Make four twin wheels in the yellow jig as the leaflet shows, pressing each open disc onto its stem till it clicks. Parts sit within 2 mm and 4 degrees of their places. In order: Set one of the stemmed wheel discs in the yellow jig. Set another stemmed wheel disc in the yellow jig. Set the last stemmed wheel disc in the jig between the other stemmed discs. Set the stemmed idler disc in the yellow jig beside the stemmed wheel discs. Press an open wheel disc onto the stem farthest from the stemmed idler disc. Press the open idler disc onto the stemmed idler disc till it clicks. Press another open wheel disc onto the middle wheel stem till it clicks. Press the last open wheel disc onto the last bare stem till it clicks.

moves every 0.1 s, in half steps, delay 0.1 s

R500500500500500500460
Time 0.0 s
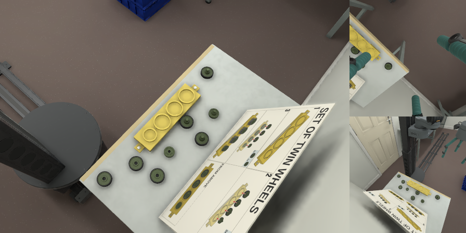C567 R491627393499600500424500565128e443521384

R508508499501506497460
R518518497501514493460
R536536494503528486460
R555552493504542477460
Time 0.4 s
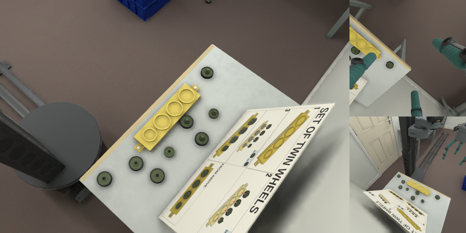C567 R497632392507600501434504575100e445522384

R571568489510558470460
R585580486516572464460
R588582482521580461460
R583580482528582461460
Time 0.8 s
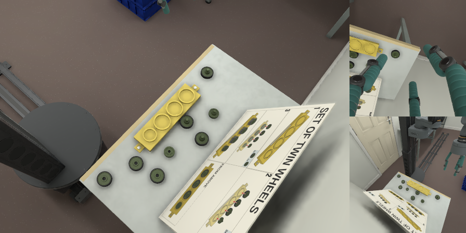C567 R512648389529596502476505597068e456529386

R571572478531580464460
R562566473534576467465
R554564474539574469500
R547566477544576470500
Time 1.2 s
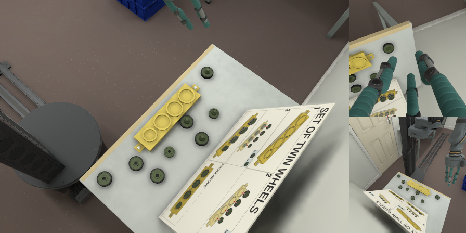C567 R526663384552586500531481593032e471543384

R540566476546576471500
R531564475549576472500
R520566470552576475500
R512566470555574476500
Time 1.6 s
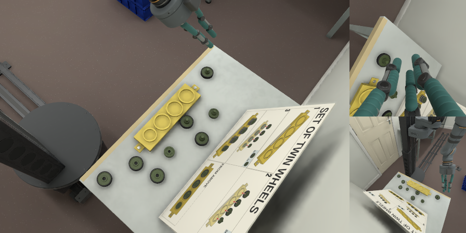C567 R533677378567574495566444550024e481563383

R502562473552570479500
R494556479546560486500
R490544487536546492500
R489528489525532497500
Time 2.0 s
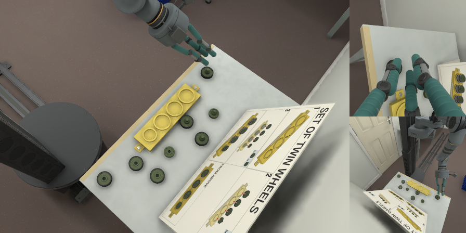C567 R532689374571569488570428497024e483579383

R491516495513520499500
hold
hold
R500500500500500500500
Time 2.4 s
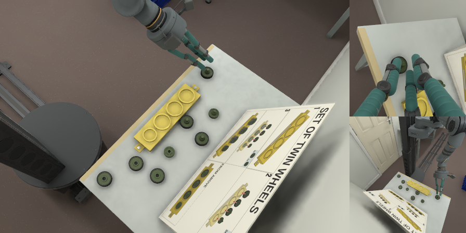C567 R531691373570570486568428487024e483581384

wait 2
R503508497
R508518493
R512524491
R513524495
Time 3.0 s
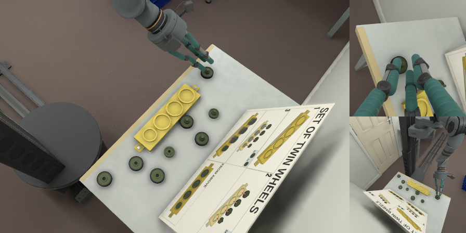C567 R532694372570570486568428487024e483584383

R510524498
R510522498
R508516499
R506510498
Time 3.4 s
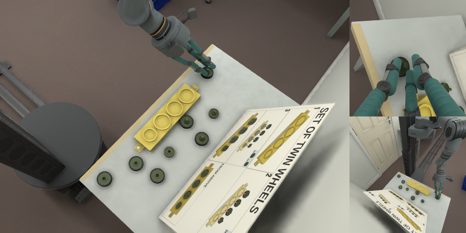C567 R535699371570570486568428487024e484588383

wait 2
R500500500
hold
R500500500500500500476
R500500500500502500500
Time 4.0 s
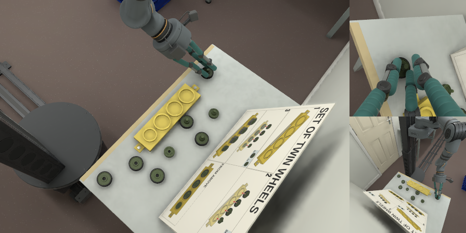C567 R535699371570570486568428487024e484589383

R500500500500506500500
R501500502500506500500
R501498502500506500500
R499486498
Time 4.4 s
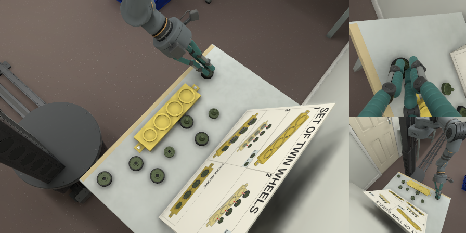C567 R535699371570570483568428484012e484589385

R495472493500502500500
R482460477500504500500
R468458459500506500500
R453472437500506500500
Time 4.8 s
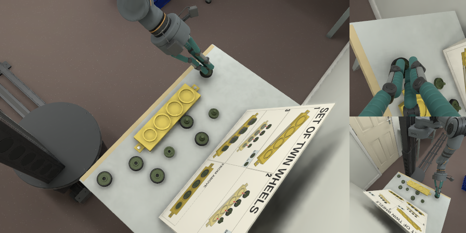C567 R530691365569570481567428482011e483581381

R444488423500508500500
R444498423500508500500
R451504436500508500500
R466512458
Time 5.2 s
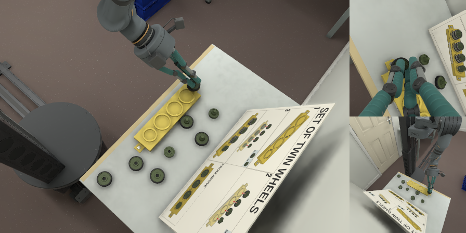C567 R518691350568570477566428478011e482581366

R480518478500502500500e514526471
R494516490500502500500e517522489
R499512496e506514500
Re499502503
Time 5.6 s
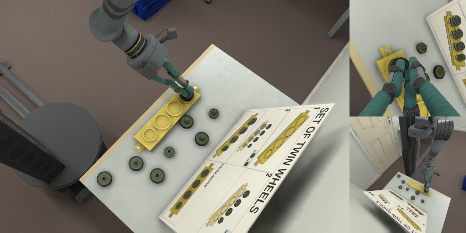C567 R517694348568570477566428477011e483585362

hold
R500500500
hold
hold
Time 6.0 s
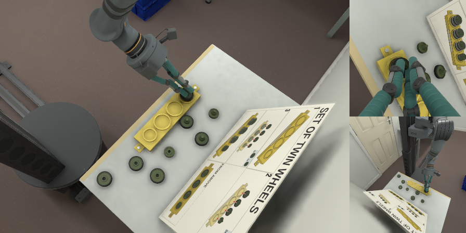C567 R517694348568570477566429477011e483585362

hold
hold
hold
hold
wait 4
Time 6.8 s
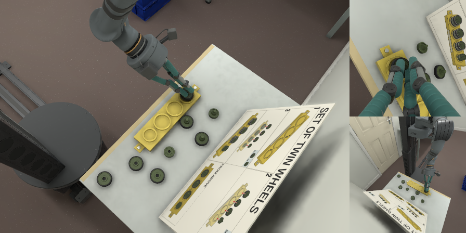C567 R517693349568570477566428477011e483585362

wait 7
R500504500
R500508500
R500510500
R500510500
R500512500
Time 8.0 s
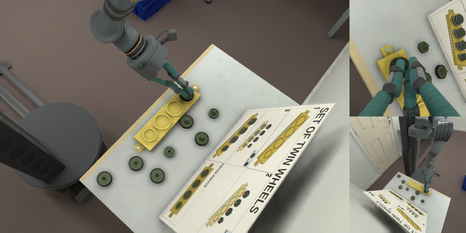C567 R517695348568570477566428477011e483587362

R500512500
R500504500
R500502500
hold
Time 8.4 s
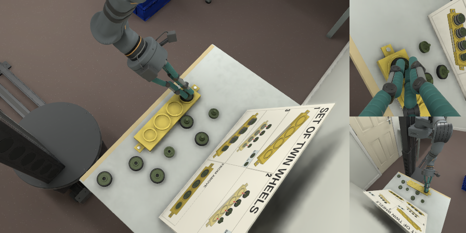C567 R517696349568569476566428477011e483588362

hold
hold
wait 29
R500500500500500500513
hold
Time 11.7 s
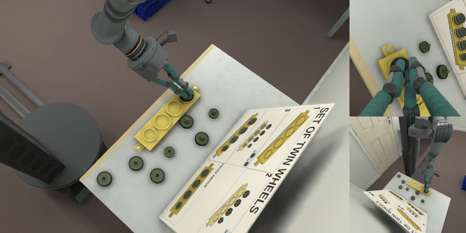C567 R517696349568570476566428477011e483588362

hold
hold
hold
R500490500
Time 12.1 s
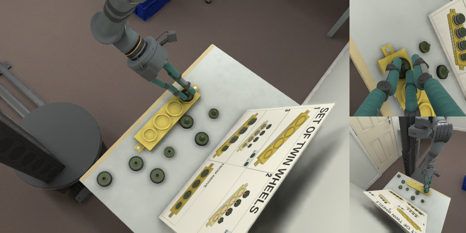C567 R517696349568570476566428477024e483588362

R501476497
R503468481500502500500
R508468460500506500500
R515478436499508498500
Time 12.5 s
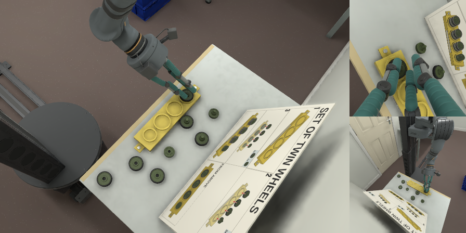C567 R518690345567570475565428476024e483582359

R519490417499508498500
R520500410499508498500
R520504410499510498500
R516510421500510500500
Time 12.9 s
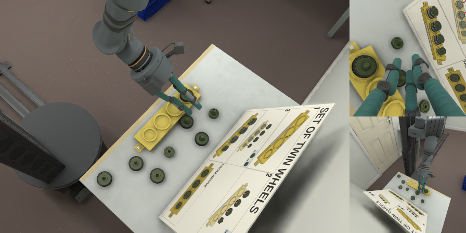C567 R521689328567569471563427473024e481580345

R513516435500508500500
R509520458
R504522479499502498500
R501514493499502498500
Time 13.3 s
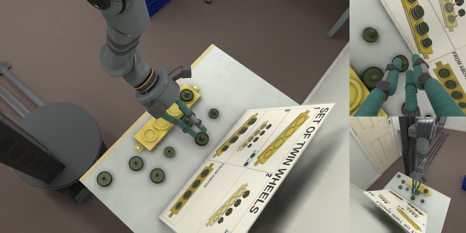C567 R524693316565569468562427470024e480584339

hold
R500500500
hold
hold
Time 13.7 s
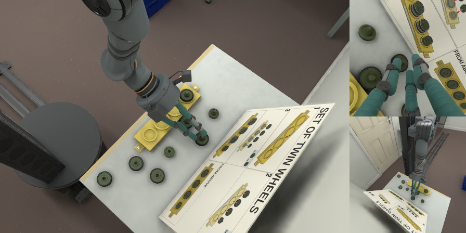C567 R524694316565568467561427470024e480585339

R506508500
R514516497
R517520493
R514520492
R511516496
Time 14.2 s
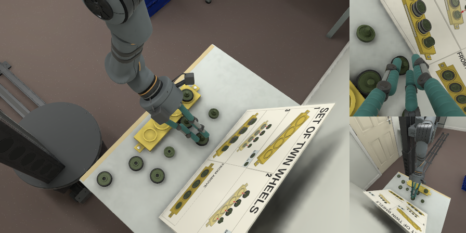C567 R526697315565568467561427470024e481589339

R507510497
R504504499
hold
R500500500
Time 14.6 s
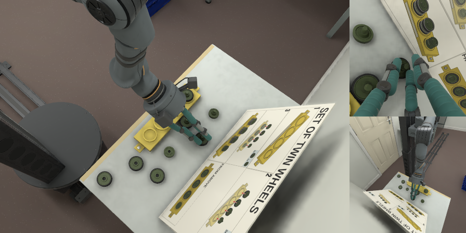C567 R528699314565568467561427470024e481590339

hold
R500500500500500500476
R500500500500502500500
R500500500500506500500
R500500500500508500500
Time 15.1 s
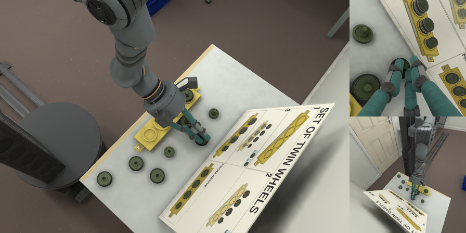C567 R528699314565568466560427468013e481590340

R500498500500506500500
R500488500
R496478501
R481466507
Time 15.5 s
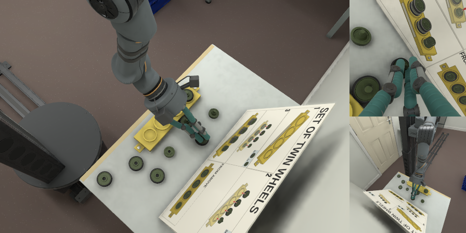C567 R528697314564568464560427467011e482588341

R467460513
R447466523
R428478531
R419492534
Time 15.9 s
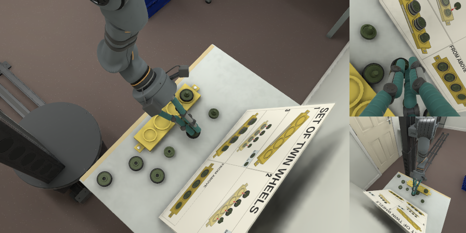C567 R516690319564568464560427467010e479581341

R420498532
R428504529500498500500e486526482
R437508525
R458514519
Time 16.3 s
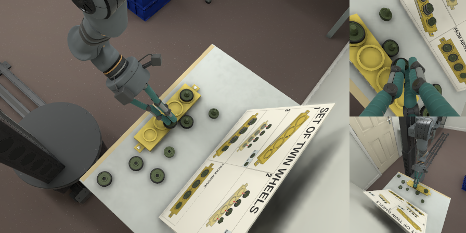C567 R500691326564568465560427467009e475586338

R477518511
R491516504
R498510501
hold
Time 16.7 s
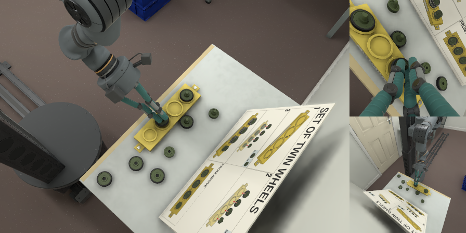C567 R498693327564568465560427467009e473591337

R500502500
hold
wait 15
R500504500
R502510499
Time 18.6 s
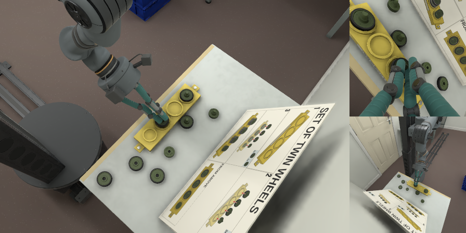C567 R498694327564568465560427467009e473591337

R503512501
R501510502
R500510500
R500512500
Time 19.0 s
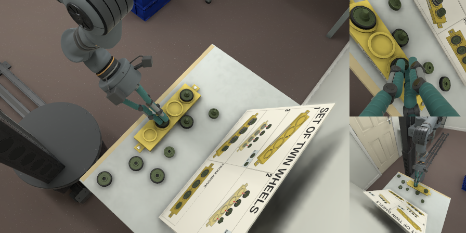C567 R498696327564568465560427467010e473594338

R500504500
R500502500
hold
hold
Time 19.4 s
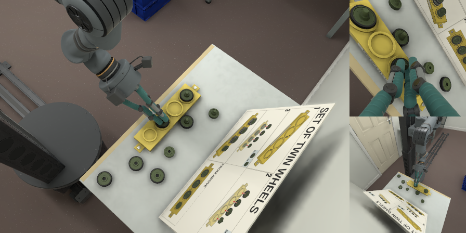C567 R498696327564568465560427467010e473594338

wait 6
R500502500501500502514
hold
hold
hold
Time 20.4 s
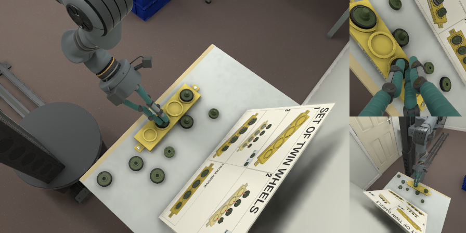C567 R498696327564568465560427467018e474593338

hold
R500492500
R500480500
R516470502500504500500
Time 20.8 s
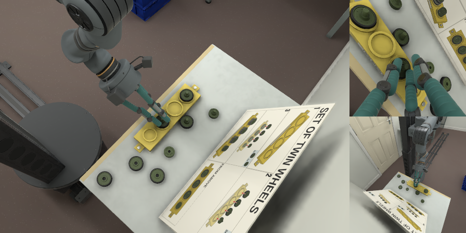C567 R498695327564569465560427467024e474591338

R538470509501510502500
R557484514501514504500
R564500515501516504500
R553514513501514502500
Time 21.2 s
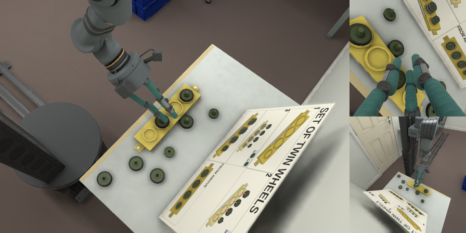C567 R507691328560570461559428462024e480582353

R529520508501510502500
R510516504501506502500
R503508501
hold
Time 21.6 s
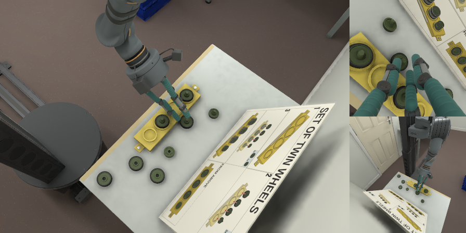C567 R513694330556571458557430458024e482584359

hold
R500502500
R507508497
R516516496
R517520493
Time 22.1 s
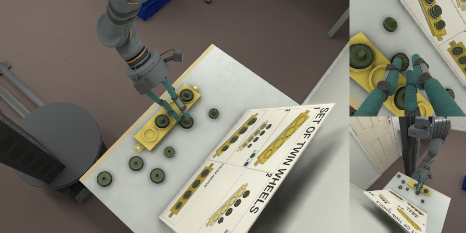C567 R515696329556571458557429458024e482585359

R513520490
R510514492
R507510495
hold
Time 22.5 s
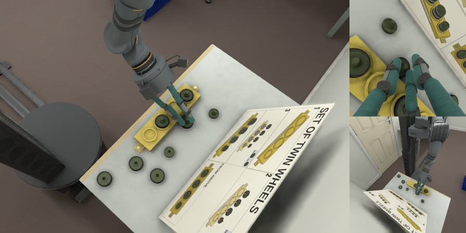C567 R517699328556571458557430458024e483588358

hold
hold
R499500498500498500476
R500500500500494500500
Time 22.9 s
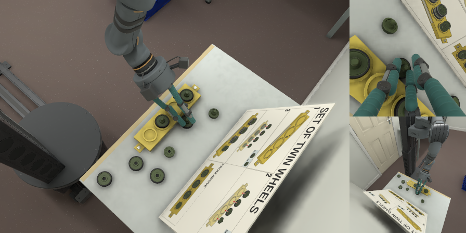C567 R517699328557571458558429459022e483588358

R500500500500494500500
R500498500500494500500
R501488497
R503472497
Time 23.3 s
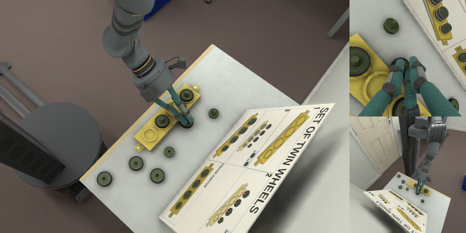C567 R517697328558571460559429461012e482587355

R500454500500494500500
R493442509500490500500
R472446526501486497500
R456462546499484498500e493478499
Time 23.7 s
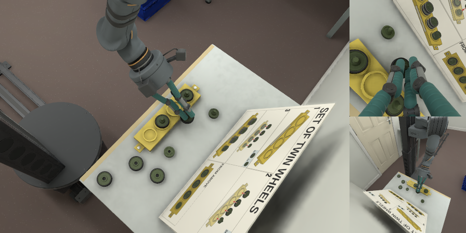C567 R513686331562571465562429465011e480577353

R456498547500486500500
R467530537500488500500
R482540520500490500500
R492532507500494500500
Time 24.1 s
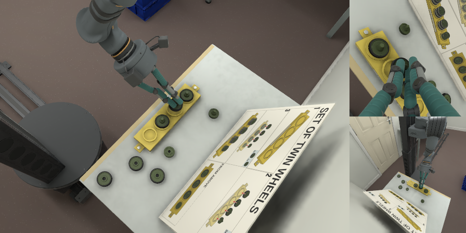C567 R508691338564570470564429470011e480583353

R496520501
R500510500
R500504500
R500502500
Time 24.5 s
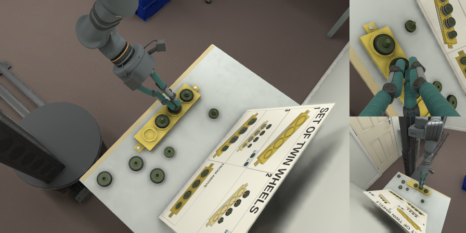C567 R507694338564571471564429471011e480586352

hold
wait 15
R501504497
R501508497
R502510499
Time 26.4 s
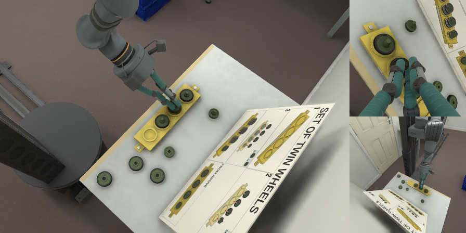C567 R507694338564571470564429471011e480587352

R502510499
R500510500
R500510500
R500504500
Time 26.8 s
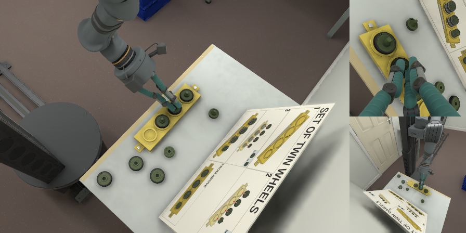C567 R508696338564571470564429471011e480589352

R500502500
hold
hold
hold
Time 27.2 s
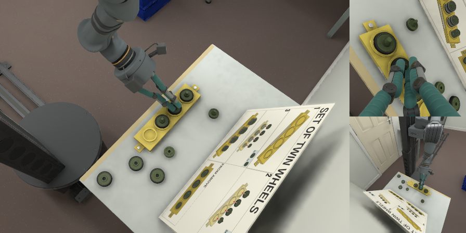C567 R508696338564571470564429471011e480589352

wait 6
R500500500500500500513
hold
hold
hold
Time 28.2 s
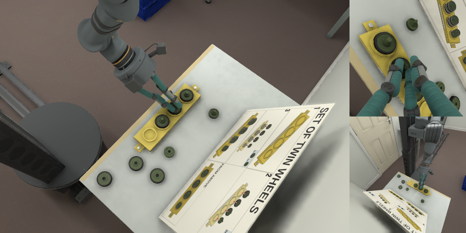C567 R508696338564570470564429471023e480589352

hold
R500488500
R502474499
R522468500
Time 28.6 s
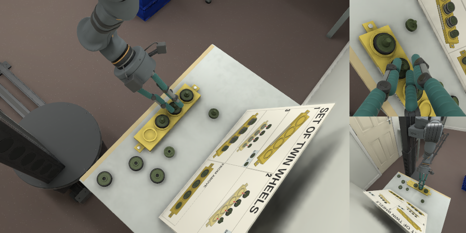C567 R508693338564571470564429471024e480586352

R548470500499500498500
R573482499499502498500
R592494498499502496500
R588506499499502496500
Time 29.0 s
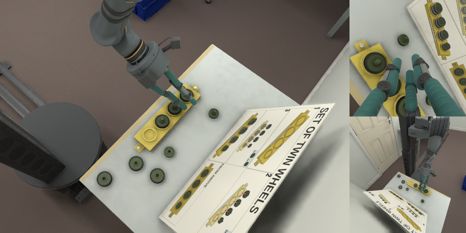C567 R522689337565569469563428471024e482580358

R573516499499502498500
R547522499499502498500
R523524499
R506516500
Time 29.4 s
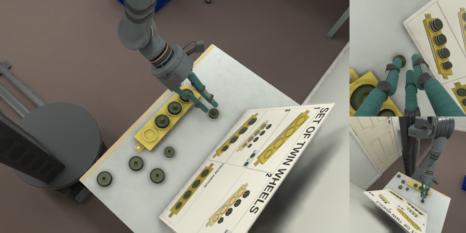C567 R534694337566568468561427470024e485584362

hold
hold
hold
hold
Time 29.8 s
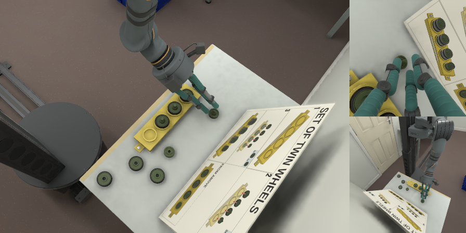C567 R533694337566568468561427470024e485585361

R507510497500500500497
R516518496
R519520494
R517518493
R510514494
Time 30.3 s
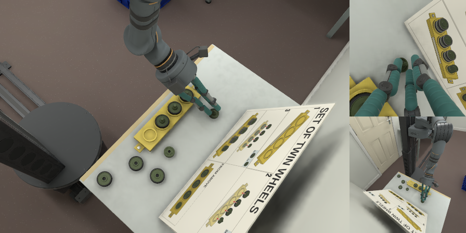C567 R537698336566568468561427470021e485589361

R507508495
R504504499
hold
hold
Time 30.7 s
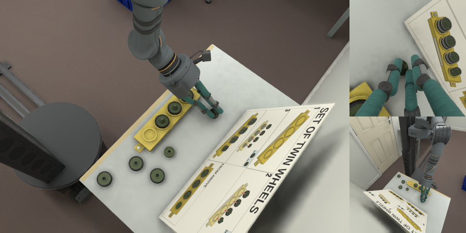C567 R538699335566568468561427470021e485590361

R500500500
R500500500500502500479
R500500500500504500500
R501500502500504500500
R501500502500506500500
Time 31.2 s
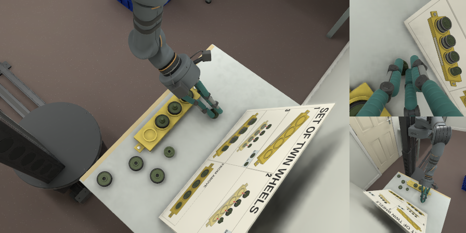C567 R538699335565568467561427469011e485590362

R500498500500506500500
R500484500
R495468498500502500500
R477454490500502500500
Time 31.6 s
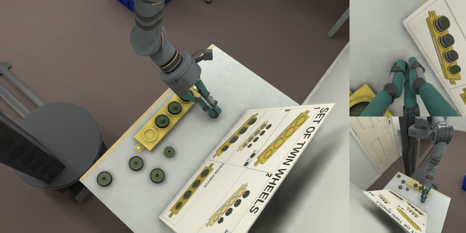C567 R538697335564568465560427468009e485587363

R453448480500504500500
R425462469500504500500
R405480462500504500500
R397492457499504498500e480504428
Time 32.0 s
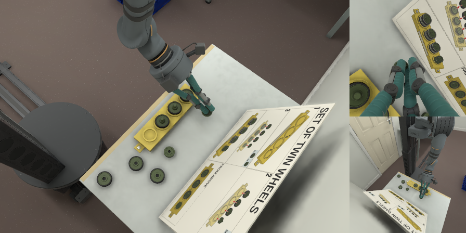C567 R526688330563568464559427466008e482579355

R395498458500504500500
R392502457498504501500
R395504458500504500500
R406510464500504500500
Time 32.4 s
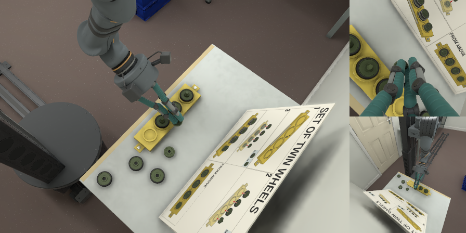C567 R503687322562568462558427465009e474583336

R426516471500504500500
R454524482
R479528491500502500500
R493522499
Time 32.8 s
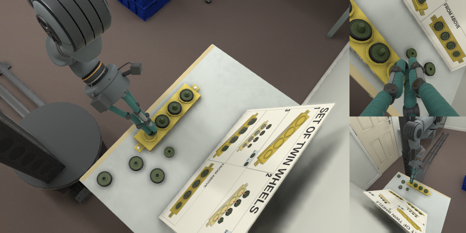C567 R489692316562568460557427463009e465591324

R498512501
hold
hold
hold
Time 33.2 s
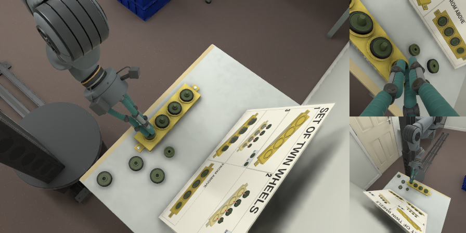C567 R489694317561568460557427463009e465593325

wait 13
R500504500
R500510500
R500512500e506516498
R500510500
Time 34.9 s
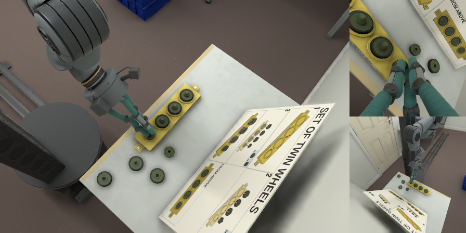C567 R489695317561568460557427463009e465595325

R499510498
R500510500
R500506500
R500502500
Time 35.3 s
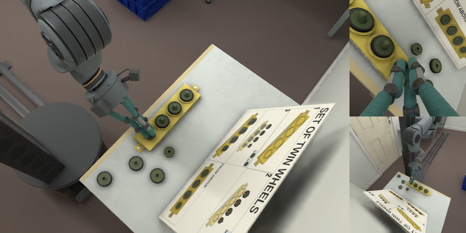C567 R489696316562568460557426463009e466596324

hold
hold
hold
hold
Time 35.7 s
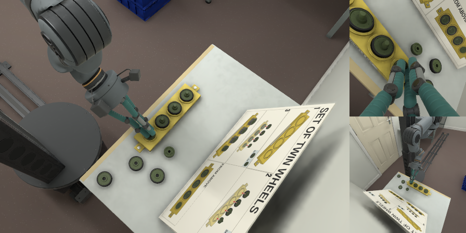C567 R489696316562568460557427463009e466596324

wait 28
R500502500501500502513
hold
hold
hold
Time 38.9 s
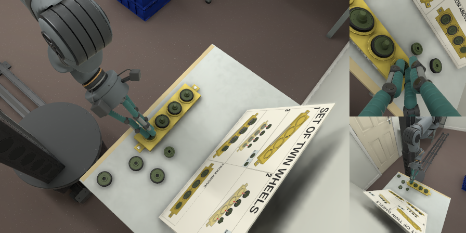C567 R489696316561568460557427463019e466596324

hold
hold
R500498500
R500488500
R499476496
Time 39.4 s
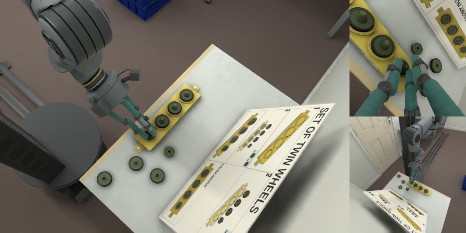C567 R489696317561568460557427463022e466594324

R489470483500504500500
R479470463501506502500
R468482442503506503500
R460498428503508503500
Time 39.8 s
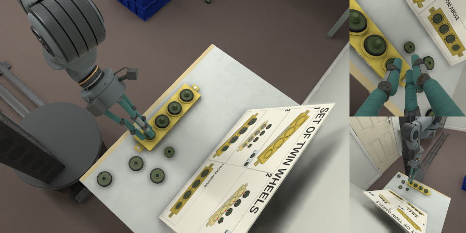C567 R486690311559569459557428461022e461588316

R462512431503508503500
R468520446503506503500
R480524467501504504500e483518464
R491524484
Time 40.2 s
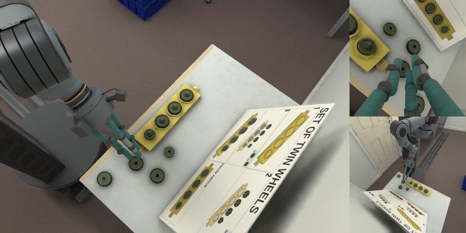C567 R478693298555572457557430456022e453590303

R497516497501502502500
R498506501500502500500
hold
R500500500
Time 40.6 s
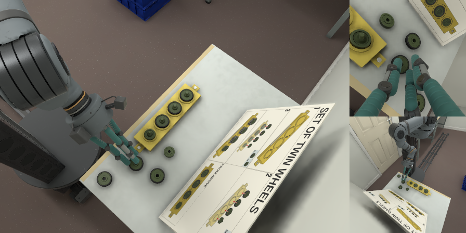C567 R478695297554572457557431456022e453592303

R502500499500500500537
R504502499
R504506499
R505508496
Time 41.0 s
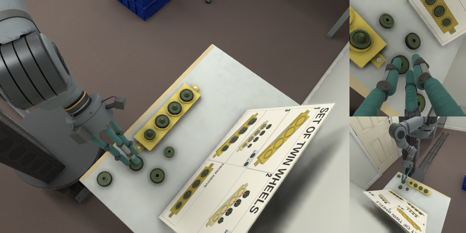C567 R478696297554572457557431456036e454592303

R507510495
R507510495
R507510495
R508512493
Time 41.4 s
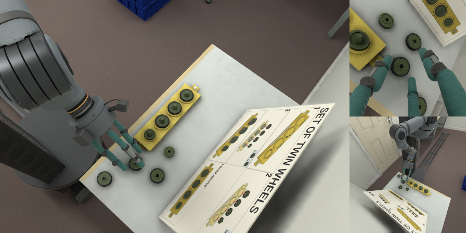C567 R479698296554572457557431455059e455594303

R508514493
R507510495
R504508499
R502504499
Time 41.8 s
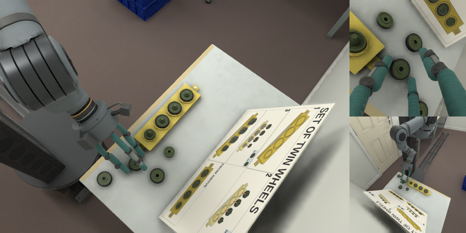C567 R481700295554572457557431455059e456595304

hold
hold
R502502499500498500460
R502502499500494500460
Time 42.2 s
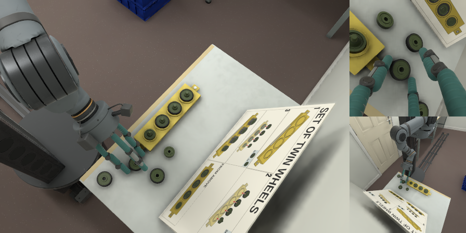C567 R481701295555572457557431456054e456595304

R502500499500492500460
R500496500500494500460
R501484502500496500460
R502468506500498500460
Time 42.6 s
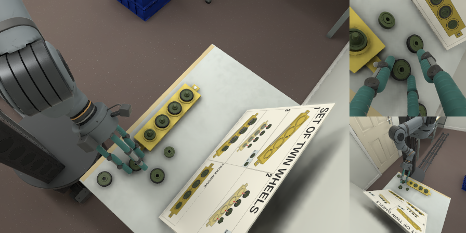C567 R481699295556572460559431459049e454594302

R512452519500498500500
R526442537500496500500
R542448563500494500500
R556462581500494500500
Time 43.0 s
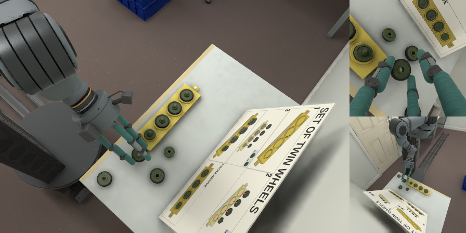C567 R486688303557572462560431460048e461582310

R562476591499494498500e575470619
R564486595499494498500e571482629
R564494595500492500500e563484630
R564498595500492500500
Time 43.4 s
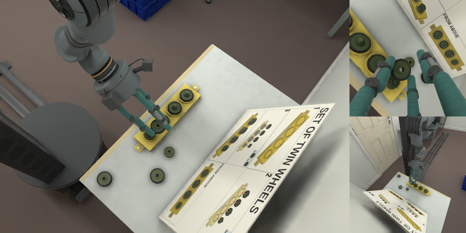C567 R500685322559572465562431463048e475577337

R564498595500494500500
R561502594500494500500
R555506584500494500500
R547510570500494500500
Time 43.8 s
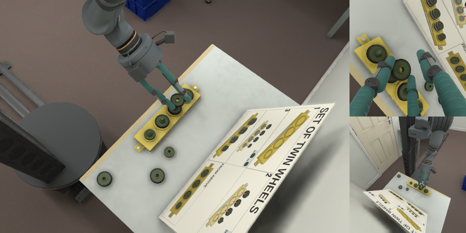C567 R513685342561572467564431466048e482574363

R531516546
R516522524500496500500
R505518507
R503510501
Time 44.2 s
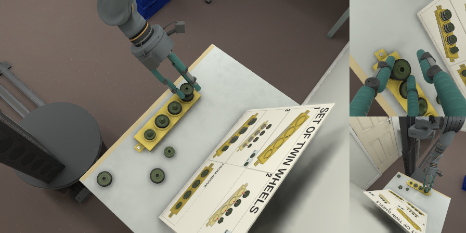C567 R518689348562572469564431468048e483578371

hold
hold
hold
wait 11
R499504498
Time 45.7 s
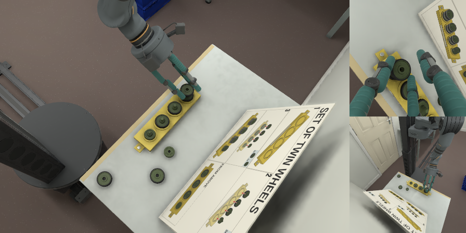C567 R518689348562572469565431468048e483578370

R501508497
R503510497
R502510499
R500512500
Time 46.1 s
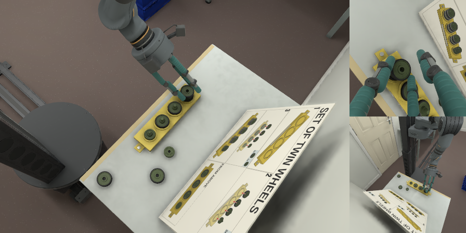C567 R518692348562572469565431468048e483580370

R498514501
R500520500
R500524500
R498528501
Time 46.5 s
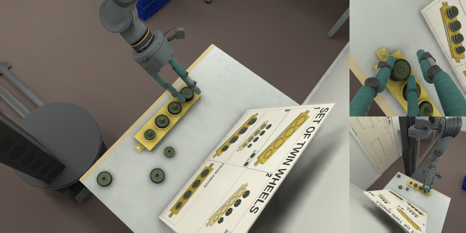C567 R518693348563571468564430468048e483583370

R498534501
R500534500
R500532500
R500524500
R500514500
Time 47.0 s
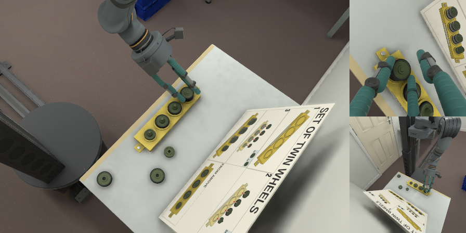C567 R518694348563571468563429469048e483584371

R500508500
R500502500
hold
hold
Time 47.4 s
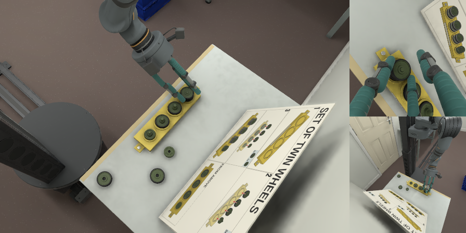C567 R518694348562572469564430468048e483582370

hold
hold
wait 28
R497502499500500500511
hold
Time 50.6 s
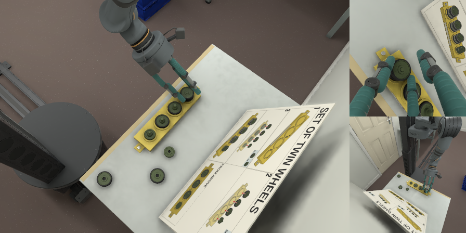C567 R518694348562572469564430468048e483583370

hold
R500502500
hold
hold
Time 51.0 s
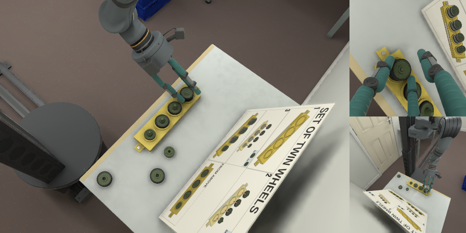C567 R518694348562572469564430468058e483583370

hold
hold
R500496500
R500484500
R498472494
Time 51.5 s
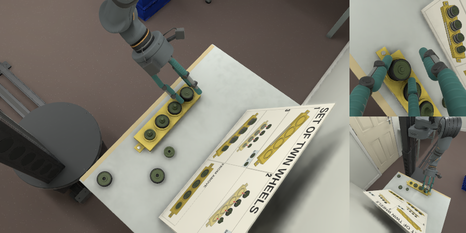C567 R518693348562572469564430468059e483581370

R490466476500504500500
R481466454500508500500
R472478429500510500500
R465492413499512498500
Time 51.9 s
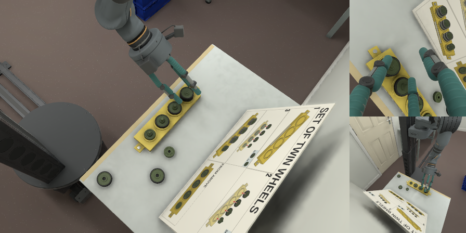C567 R515686341561572466563430465059e481575362

R463500407499512498500
R463504407499512498500
R463510407499512498500e481516404
R463518412500510500500e481524409
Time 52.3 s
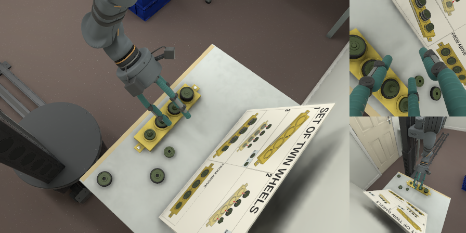C567 R507686321558571461559430460059e477577341

R471530428500510500500
R479536448499508498500
R488534470497506499500
R493530488498504501500
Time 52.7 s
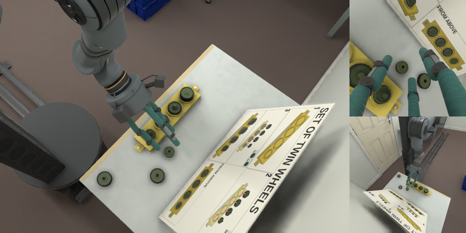C567 R501693307556571457556429457059e474585329

hold
R500504500
hold
hold
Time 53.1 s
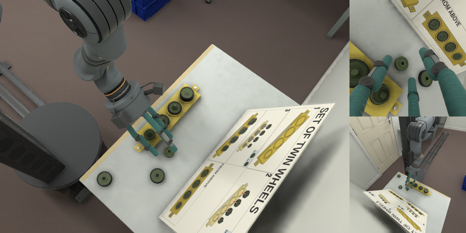C567 R501696306555570456555429456059e474587330

R505510496500500500488
R512518491
R515522488
R513520489
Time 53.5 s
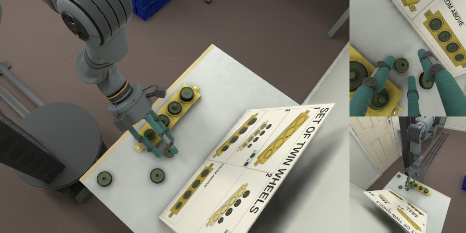C567 R503699304555570456555429456047e475590329

R510514492
R507508495
R504506499
hold
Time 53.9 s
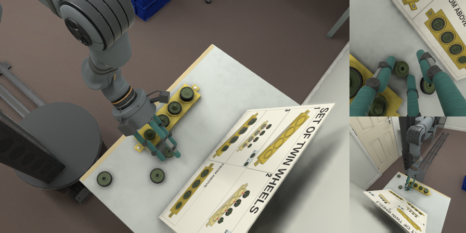C567 R504701304555570455555429456047e475591329

hold
R500502500500504500460
R500502500500506500460
R500502500500506500460
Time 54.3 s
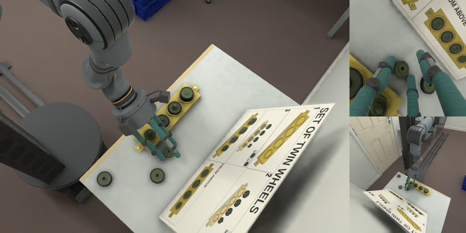C567 R504701304554570454554429455042e475591330

R500500500500506500460
R500488500500504500461
R501474502
R493456505
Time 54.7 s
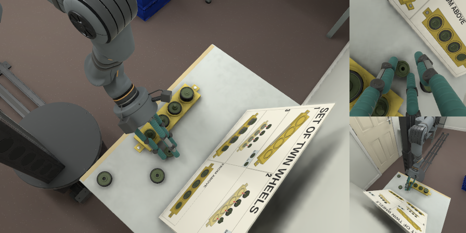C567 R504698304553570453553429454038e476589332

R485442512500498500500
R468446528500496500500
R450462542500496500500
R445480546499496498500
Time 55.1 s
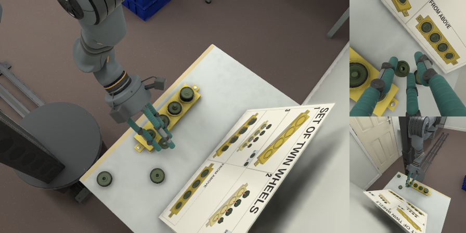C567 R496687311554571454554429455037e473579333

R451498543500496500500
R465510531
R479516517e499528498
R491514506
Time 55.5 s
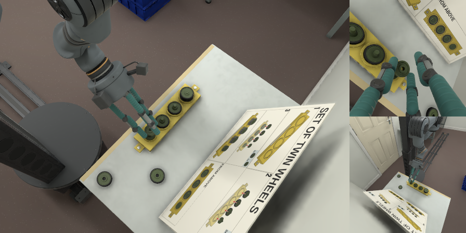C567 R490689316555571455555429456037e470584333

R498510501
hold
hold
R500500500
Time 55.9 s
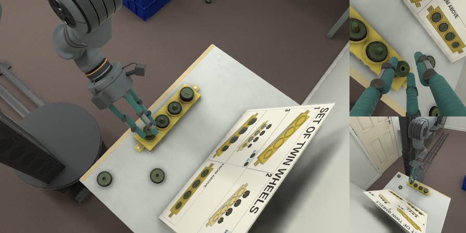C567 R489690316555571455555429456037e470585333

hold
hold
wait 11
R502504499
R503508497
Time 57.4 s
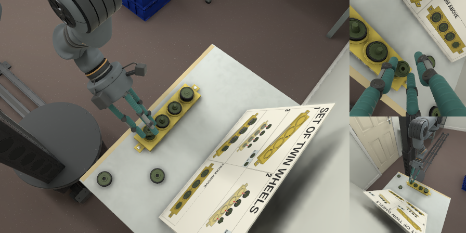C567 R490690316555571455555429456037e470586333

R503510497
R500510500
R498512501
R500514500
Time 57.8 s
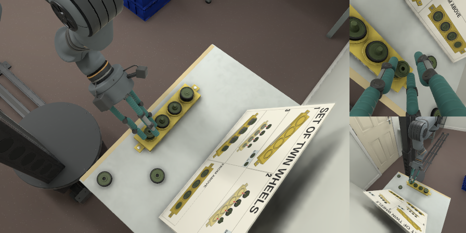C567 R490692316555571455555429456037e471588332

R500518500
R500524500
R498528501
R500534500
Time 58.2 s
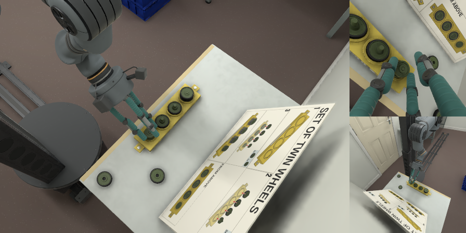C567 R490694316556569454554427457037e470591333

R500534500
R500532500
R500524500
R500514500
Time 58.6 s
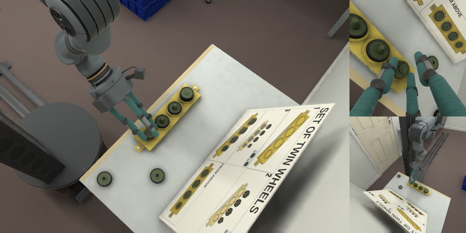C567 R490694316556569454554428457037e470591333

R500508500
R500502500
R500500500
hold
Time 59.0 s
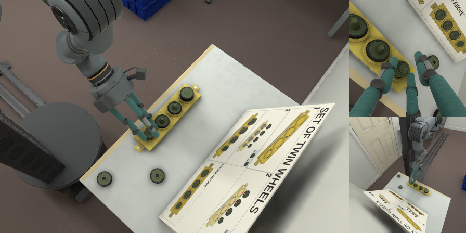C567 R490694316555571455555429456037e470589333

hold
hold
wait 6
R500500500500500500510
hold
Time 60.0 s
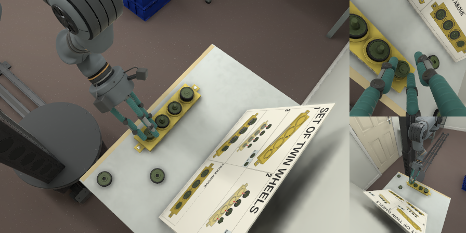C567 R490694316555571455555429456040e470589333

hold
hold
R500498500
R500486500
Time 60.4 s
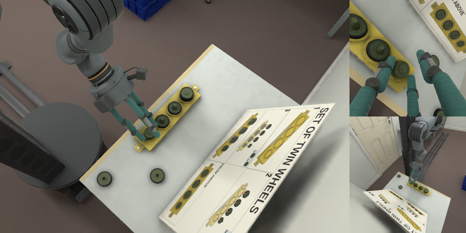C567 R490694316555571455555429456047e470589333

R497472497
R481464484
R463466465500498500500
R444480447e419486399
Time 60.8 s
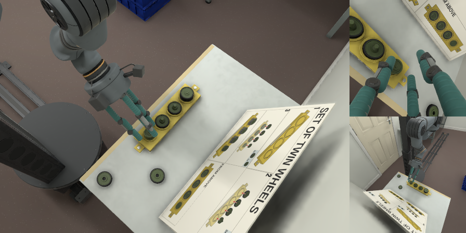C567 R484687311555571456556430456047e466583326

R434492436502498499500e385496391
R426498433
R424502433503498501500
R427508430
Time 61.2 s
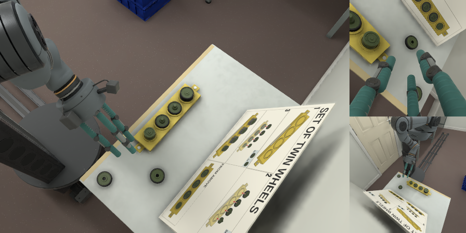C567 R470686299555571457556430456047e441584301

R431516435501498502500
R441526448
R455534462503498501500
R473534476
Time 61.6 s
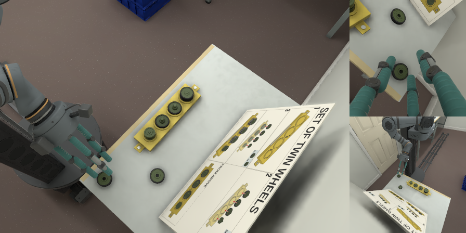C567 R458691288555572458557431456047e418589286

R489528489
R497516499500500500500
Re500466571
Re502454587
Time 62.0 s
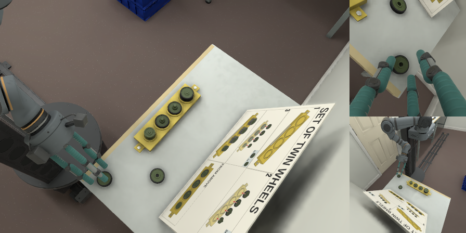C567 R456695286556572458557431457047e415590289

R497498503
hold
hold
hold
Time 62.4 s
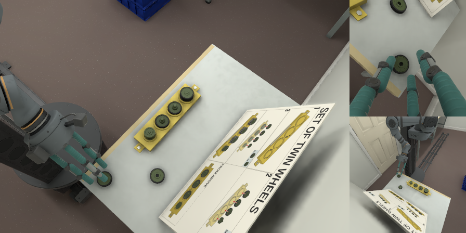C567 R456695286555572458558431456047e415587295

hold
R500498504
R501498502
hold
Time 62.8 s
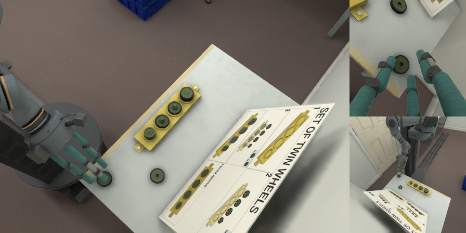C567 R456695286555572458558431456047e415587295

hold
hold
R500502500500500500512
R505510496
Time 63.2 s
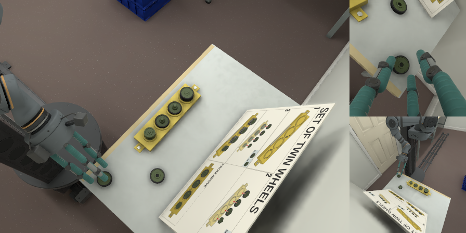C567 R456695287555572458558431456047e416587295

R512518493
R514522492
R512520493
R508514493
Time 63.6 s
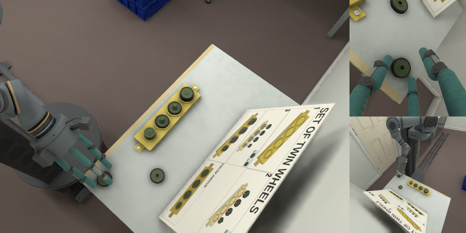C567 R459699285555572458558431456059e419591295

R507510495
hold
hold
hold
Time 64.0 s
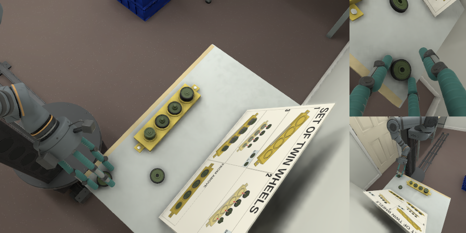C567 R459700284555572458558431456059e420591295

R500502500500496500460
R500502500500494500460
R502502499500494500460
R500498500500494500460
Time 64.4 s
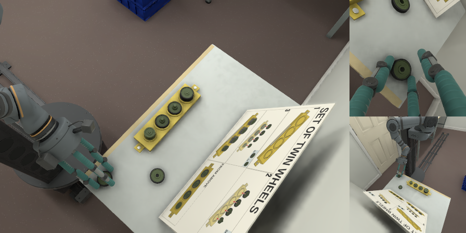C567 R460701284556572460559431458050e419591294

R500484500500496500460
R503470503500498500460
R516454517500494500460
R530444531500490500500
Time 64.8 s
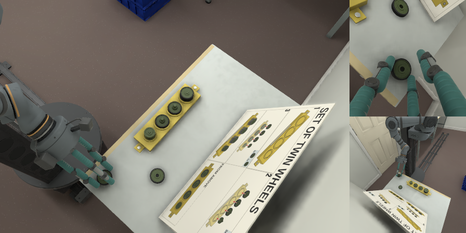C567 R461695286557573462561431460049e420585295

R547448552500488500500
R562462568500486500500
R570474578499484498500
R572484579499484498500
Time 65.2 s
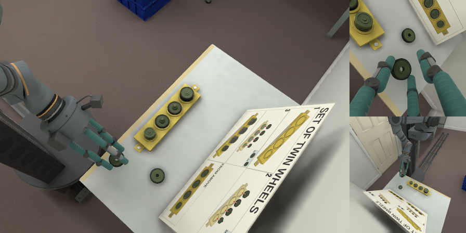C567 R475685301561573469565431468048e433576304

R573492581500484500500
R570496580500484500500
R571498581500484500500
R571498581500484500500e578496577
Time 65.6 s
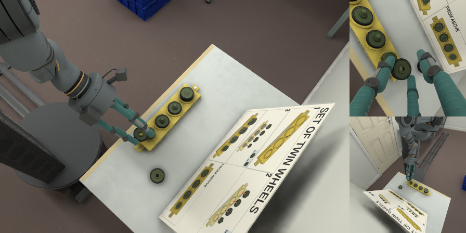C567 R489684316564573476568431475048e451574320

R573500581500484500500
R572502577499486498500
R563506572499486498500
R550510562500488500500
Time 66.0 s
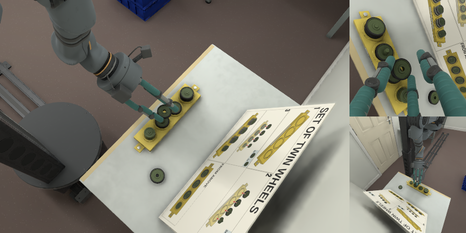C567 R504685333567572482570431482048e464574338

R533518539502492499500
R517522517502494499500
R506516504
R500508500
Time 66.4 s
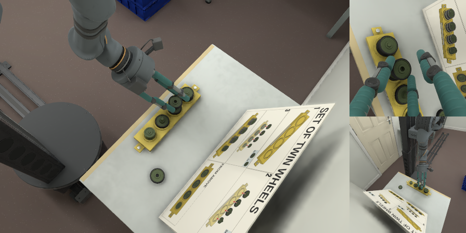C567 R509689338568572486571431485048e468577343

R498504501
hold
hold
hold
hold
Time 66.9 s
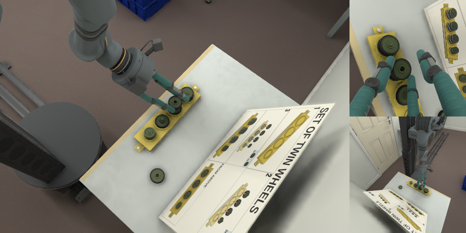C567 R509689338568572486571431485048e468578342

hold
R500500496
hold
R499500498
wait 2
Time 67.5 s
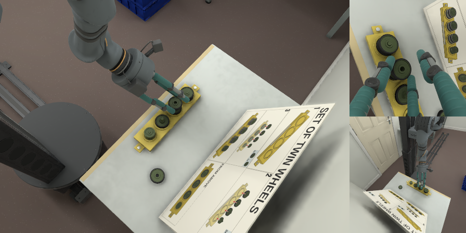C567 R509689338568572486571431485048e468578342

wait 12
R499504498
R499508496
R499508496
R499508498
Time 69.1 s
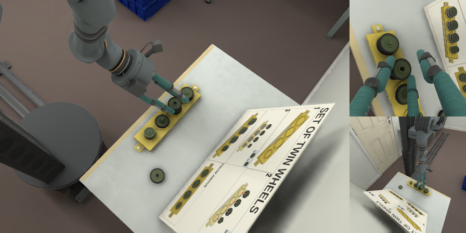C567 R508691337568572486571431485048e468579341

R500512500
R500516500
R500520500
R500522500
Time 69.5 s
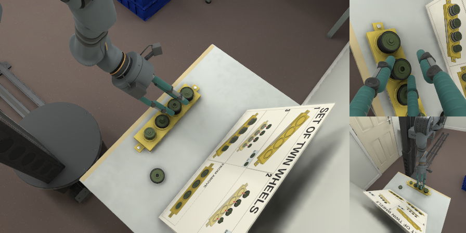C567 R508693337568572486571431485048e468582341

R498526501
R498532501
R499532498
hold
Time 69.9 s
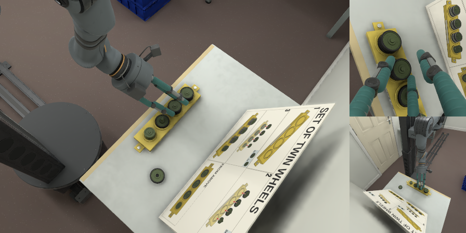C567 R508694337570570486569429487048e468584341

R499522498
R500514500
R499506498
R499502498
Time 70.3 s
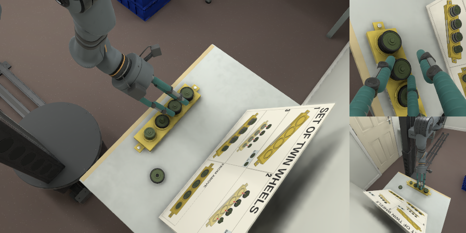C567 R509694337569571486570430486048e468583341

R499500498
hold
hold
hold
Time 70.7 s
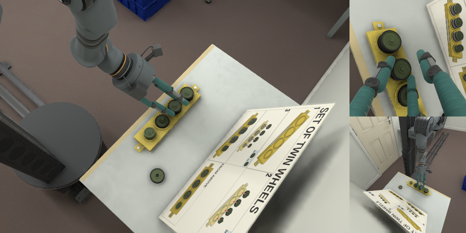C567 R509694337568572486571431485048e468582341

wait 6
R500500500498500501511
hold
hold
hold
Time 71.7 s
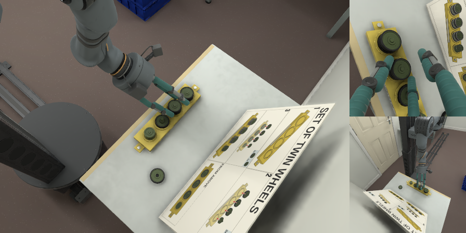C567 R508694337568572486571431486060e468582341

hold
R500490500
R500474500
R493464481500502500500
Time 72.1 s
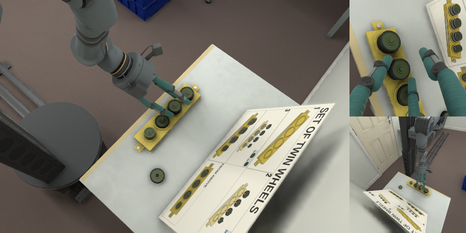C567 R508691337567572486571431486059e468580342

R484462455500504500500
R476474423501508497500
R470490404501508497500
R469498394499508498500
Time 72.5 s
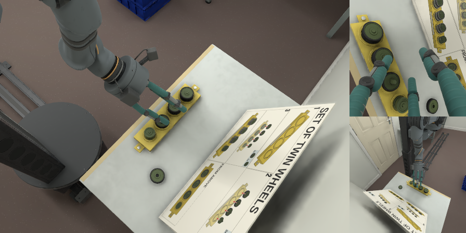C567 R504685323567572483570430482059e461574329

R468500392499508498500
R466506393499508496500
R466512393499510496500
R469522407501510497500e463526424
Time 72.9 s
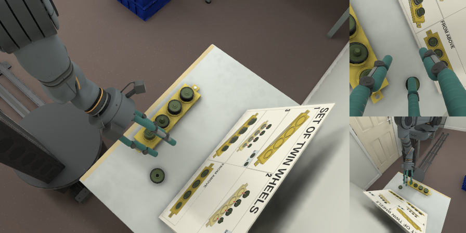C567 R495687297568570477566429478059e450576311

R475534426
R484538450499506498500
R493534477
R498522494
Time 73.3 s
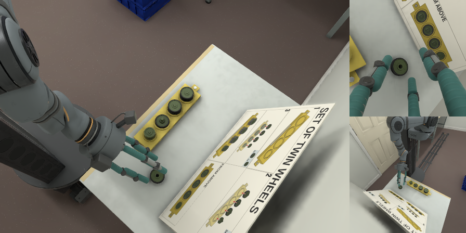C567 R492695288568569475565428475059e446584301

hold
hold
hold
hold
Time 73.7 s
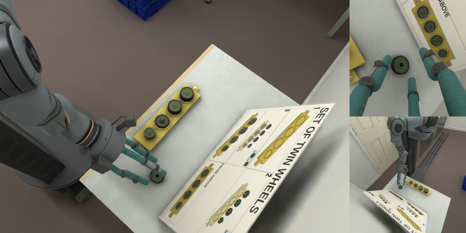C567 R492695288567569475565428476059e446585301

hold
R506508498
R512518493
R516522491
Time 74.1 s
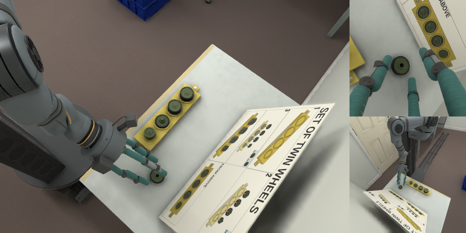C567 R494698287567569475565428476059e447587301

R514520492
R511514496
R507510497
hold
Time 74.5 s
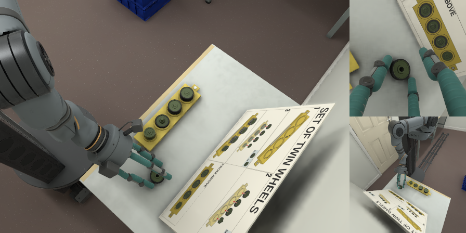C567 R496700286567569475565428476059e449590302

hold
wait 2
R500502500500498500460
R500502500500496500460
R500502500500494500460
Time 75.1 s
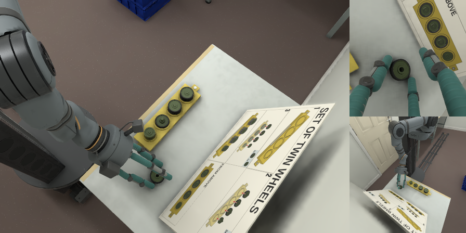C567 R496700286567569475565428476057e449590301

R503498501500492500460
R501484502500496500460
R500466504500498500460
R502448521500490500460
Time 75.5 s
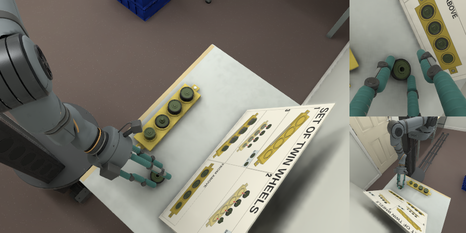C567 R496698286568570477566428479049e448587301

R504438542500482500500
R505448571502476499500
R507464598502472499500
R507480614500470500500
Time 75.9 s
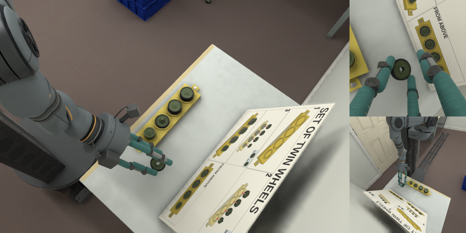C567 R497686301571570489569428490048e448576304

R507494614500470500500
R507502603502474499500
R506506586502478499500
R503514557500484500500
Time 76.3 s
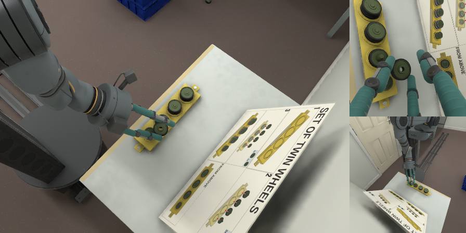C567 R498686321572570501570428502048e453576311

R502520532500488500500
R501518513
R501510502
R500504500
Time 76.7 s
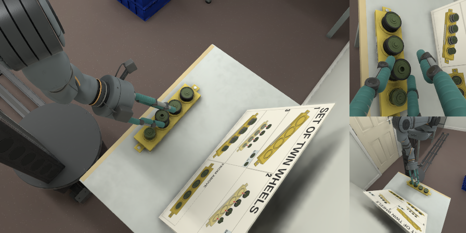C567 R499689327571570507569428507048e454580311

hold
hold
R499500498
hold
hold
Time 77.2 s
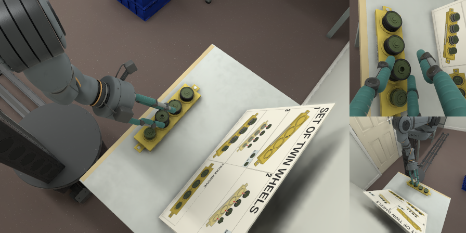C567 R499689327571570507570428507048e454580311

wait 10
R499504498
R500508496
R500510496
R499510498
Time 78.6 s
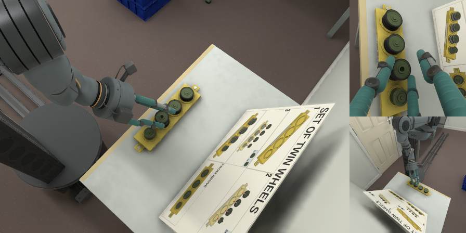C567 R499691326571570507570428507048e454582310

R500510500
R500514500
R500520500
R500524500
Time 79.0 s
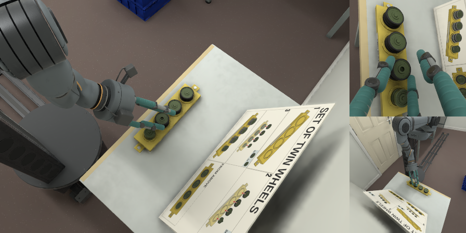C567 R499693327571570507569428507048e454585310

R498526501
R498532501
R500532500
hold
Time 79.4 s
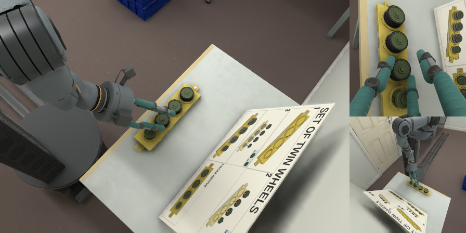C567 R499694327574567507567426508048e453587309

R500522500
R500514500
R500506500
R500500500
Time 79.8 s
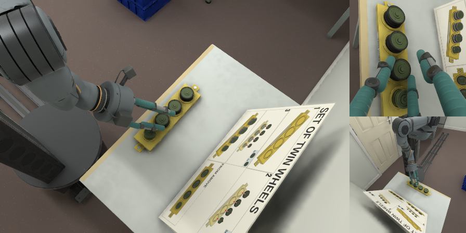C567 R499694327572569507568427507048e454586310

hold
hold
R500500500500500500500
hold
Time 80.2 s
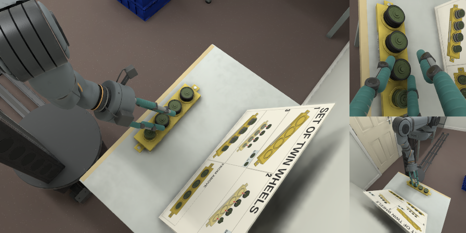C567 R499693327572570507569428507048e454585310

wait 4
R500500500500500500511
hold
hold
hold
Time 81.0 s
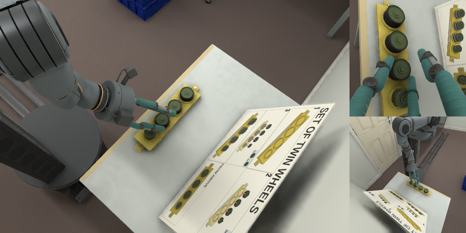C567 R499693326572570507569428507059e454585310

hold
R498490501
R497474499
R488454498
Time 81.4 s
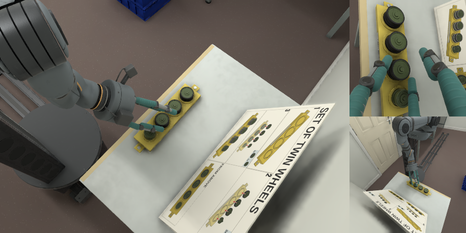C567 R499691326572570506569428507059e454582310

R475438497
R462426496
R455422494e442422495
R455430494e433426510
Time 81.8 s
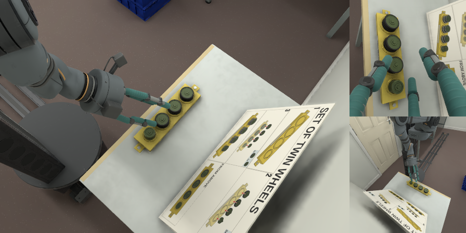C567 R491676326571570506569428507059e445567309

R461444498e439440520
R470460499e455456516
R480476497e470474510
R490488497e485486506
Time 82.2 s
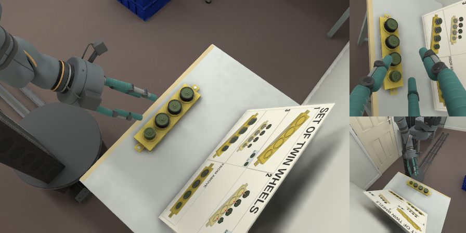C567 R484667325571570506569428507059e435557313

hold
hold
hold
hold
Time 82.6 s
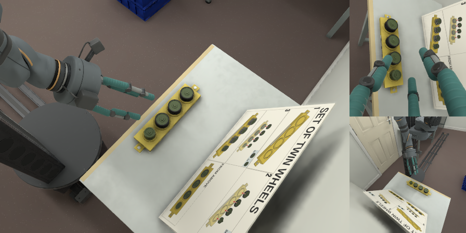C567 R484666325571570507569428507059e434556313

hold
hold
hold
hold
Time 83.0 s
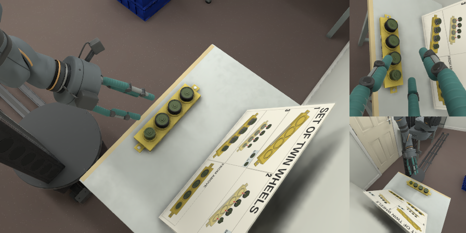C567 R484666325571570507569428507059e434556313

hold
hold
hold
hold
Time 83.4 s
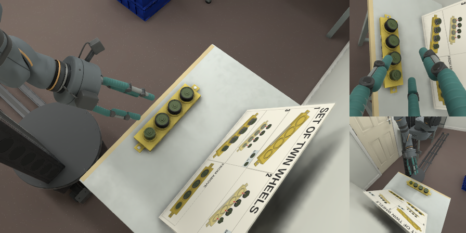C567 R484666325571570507569428507059e434556313

done
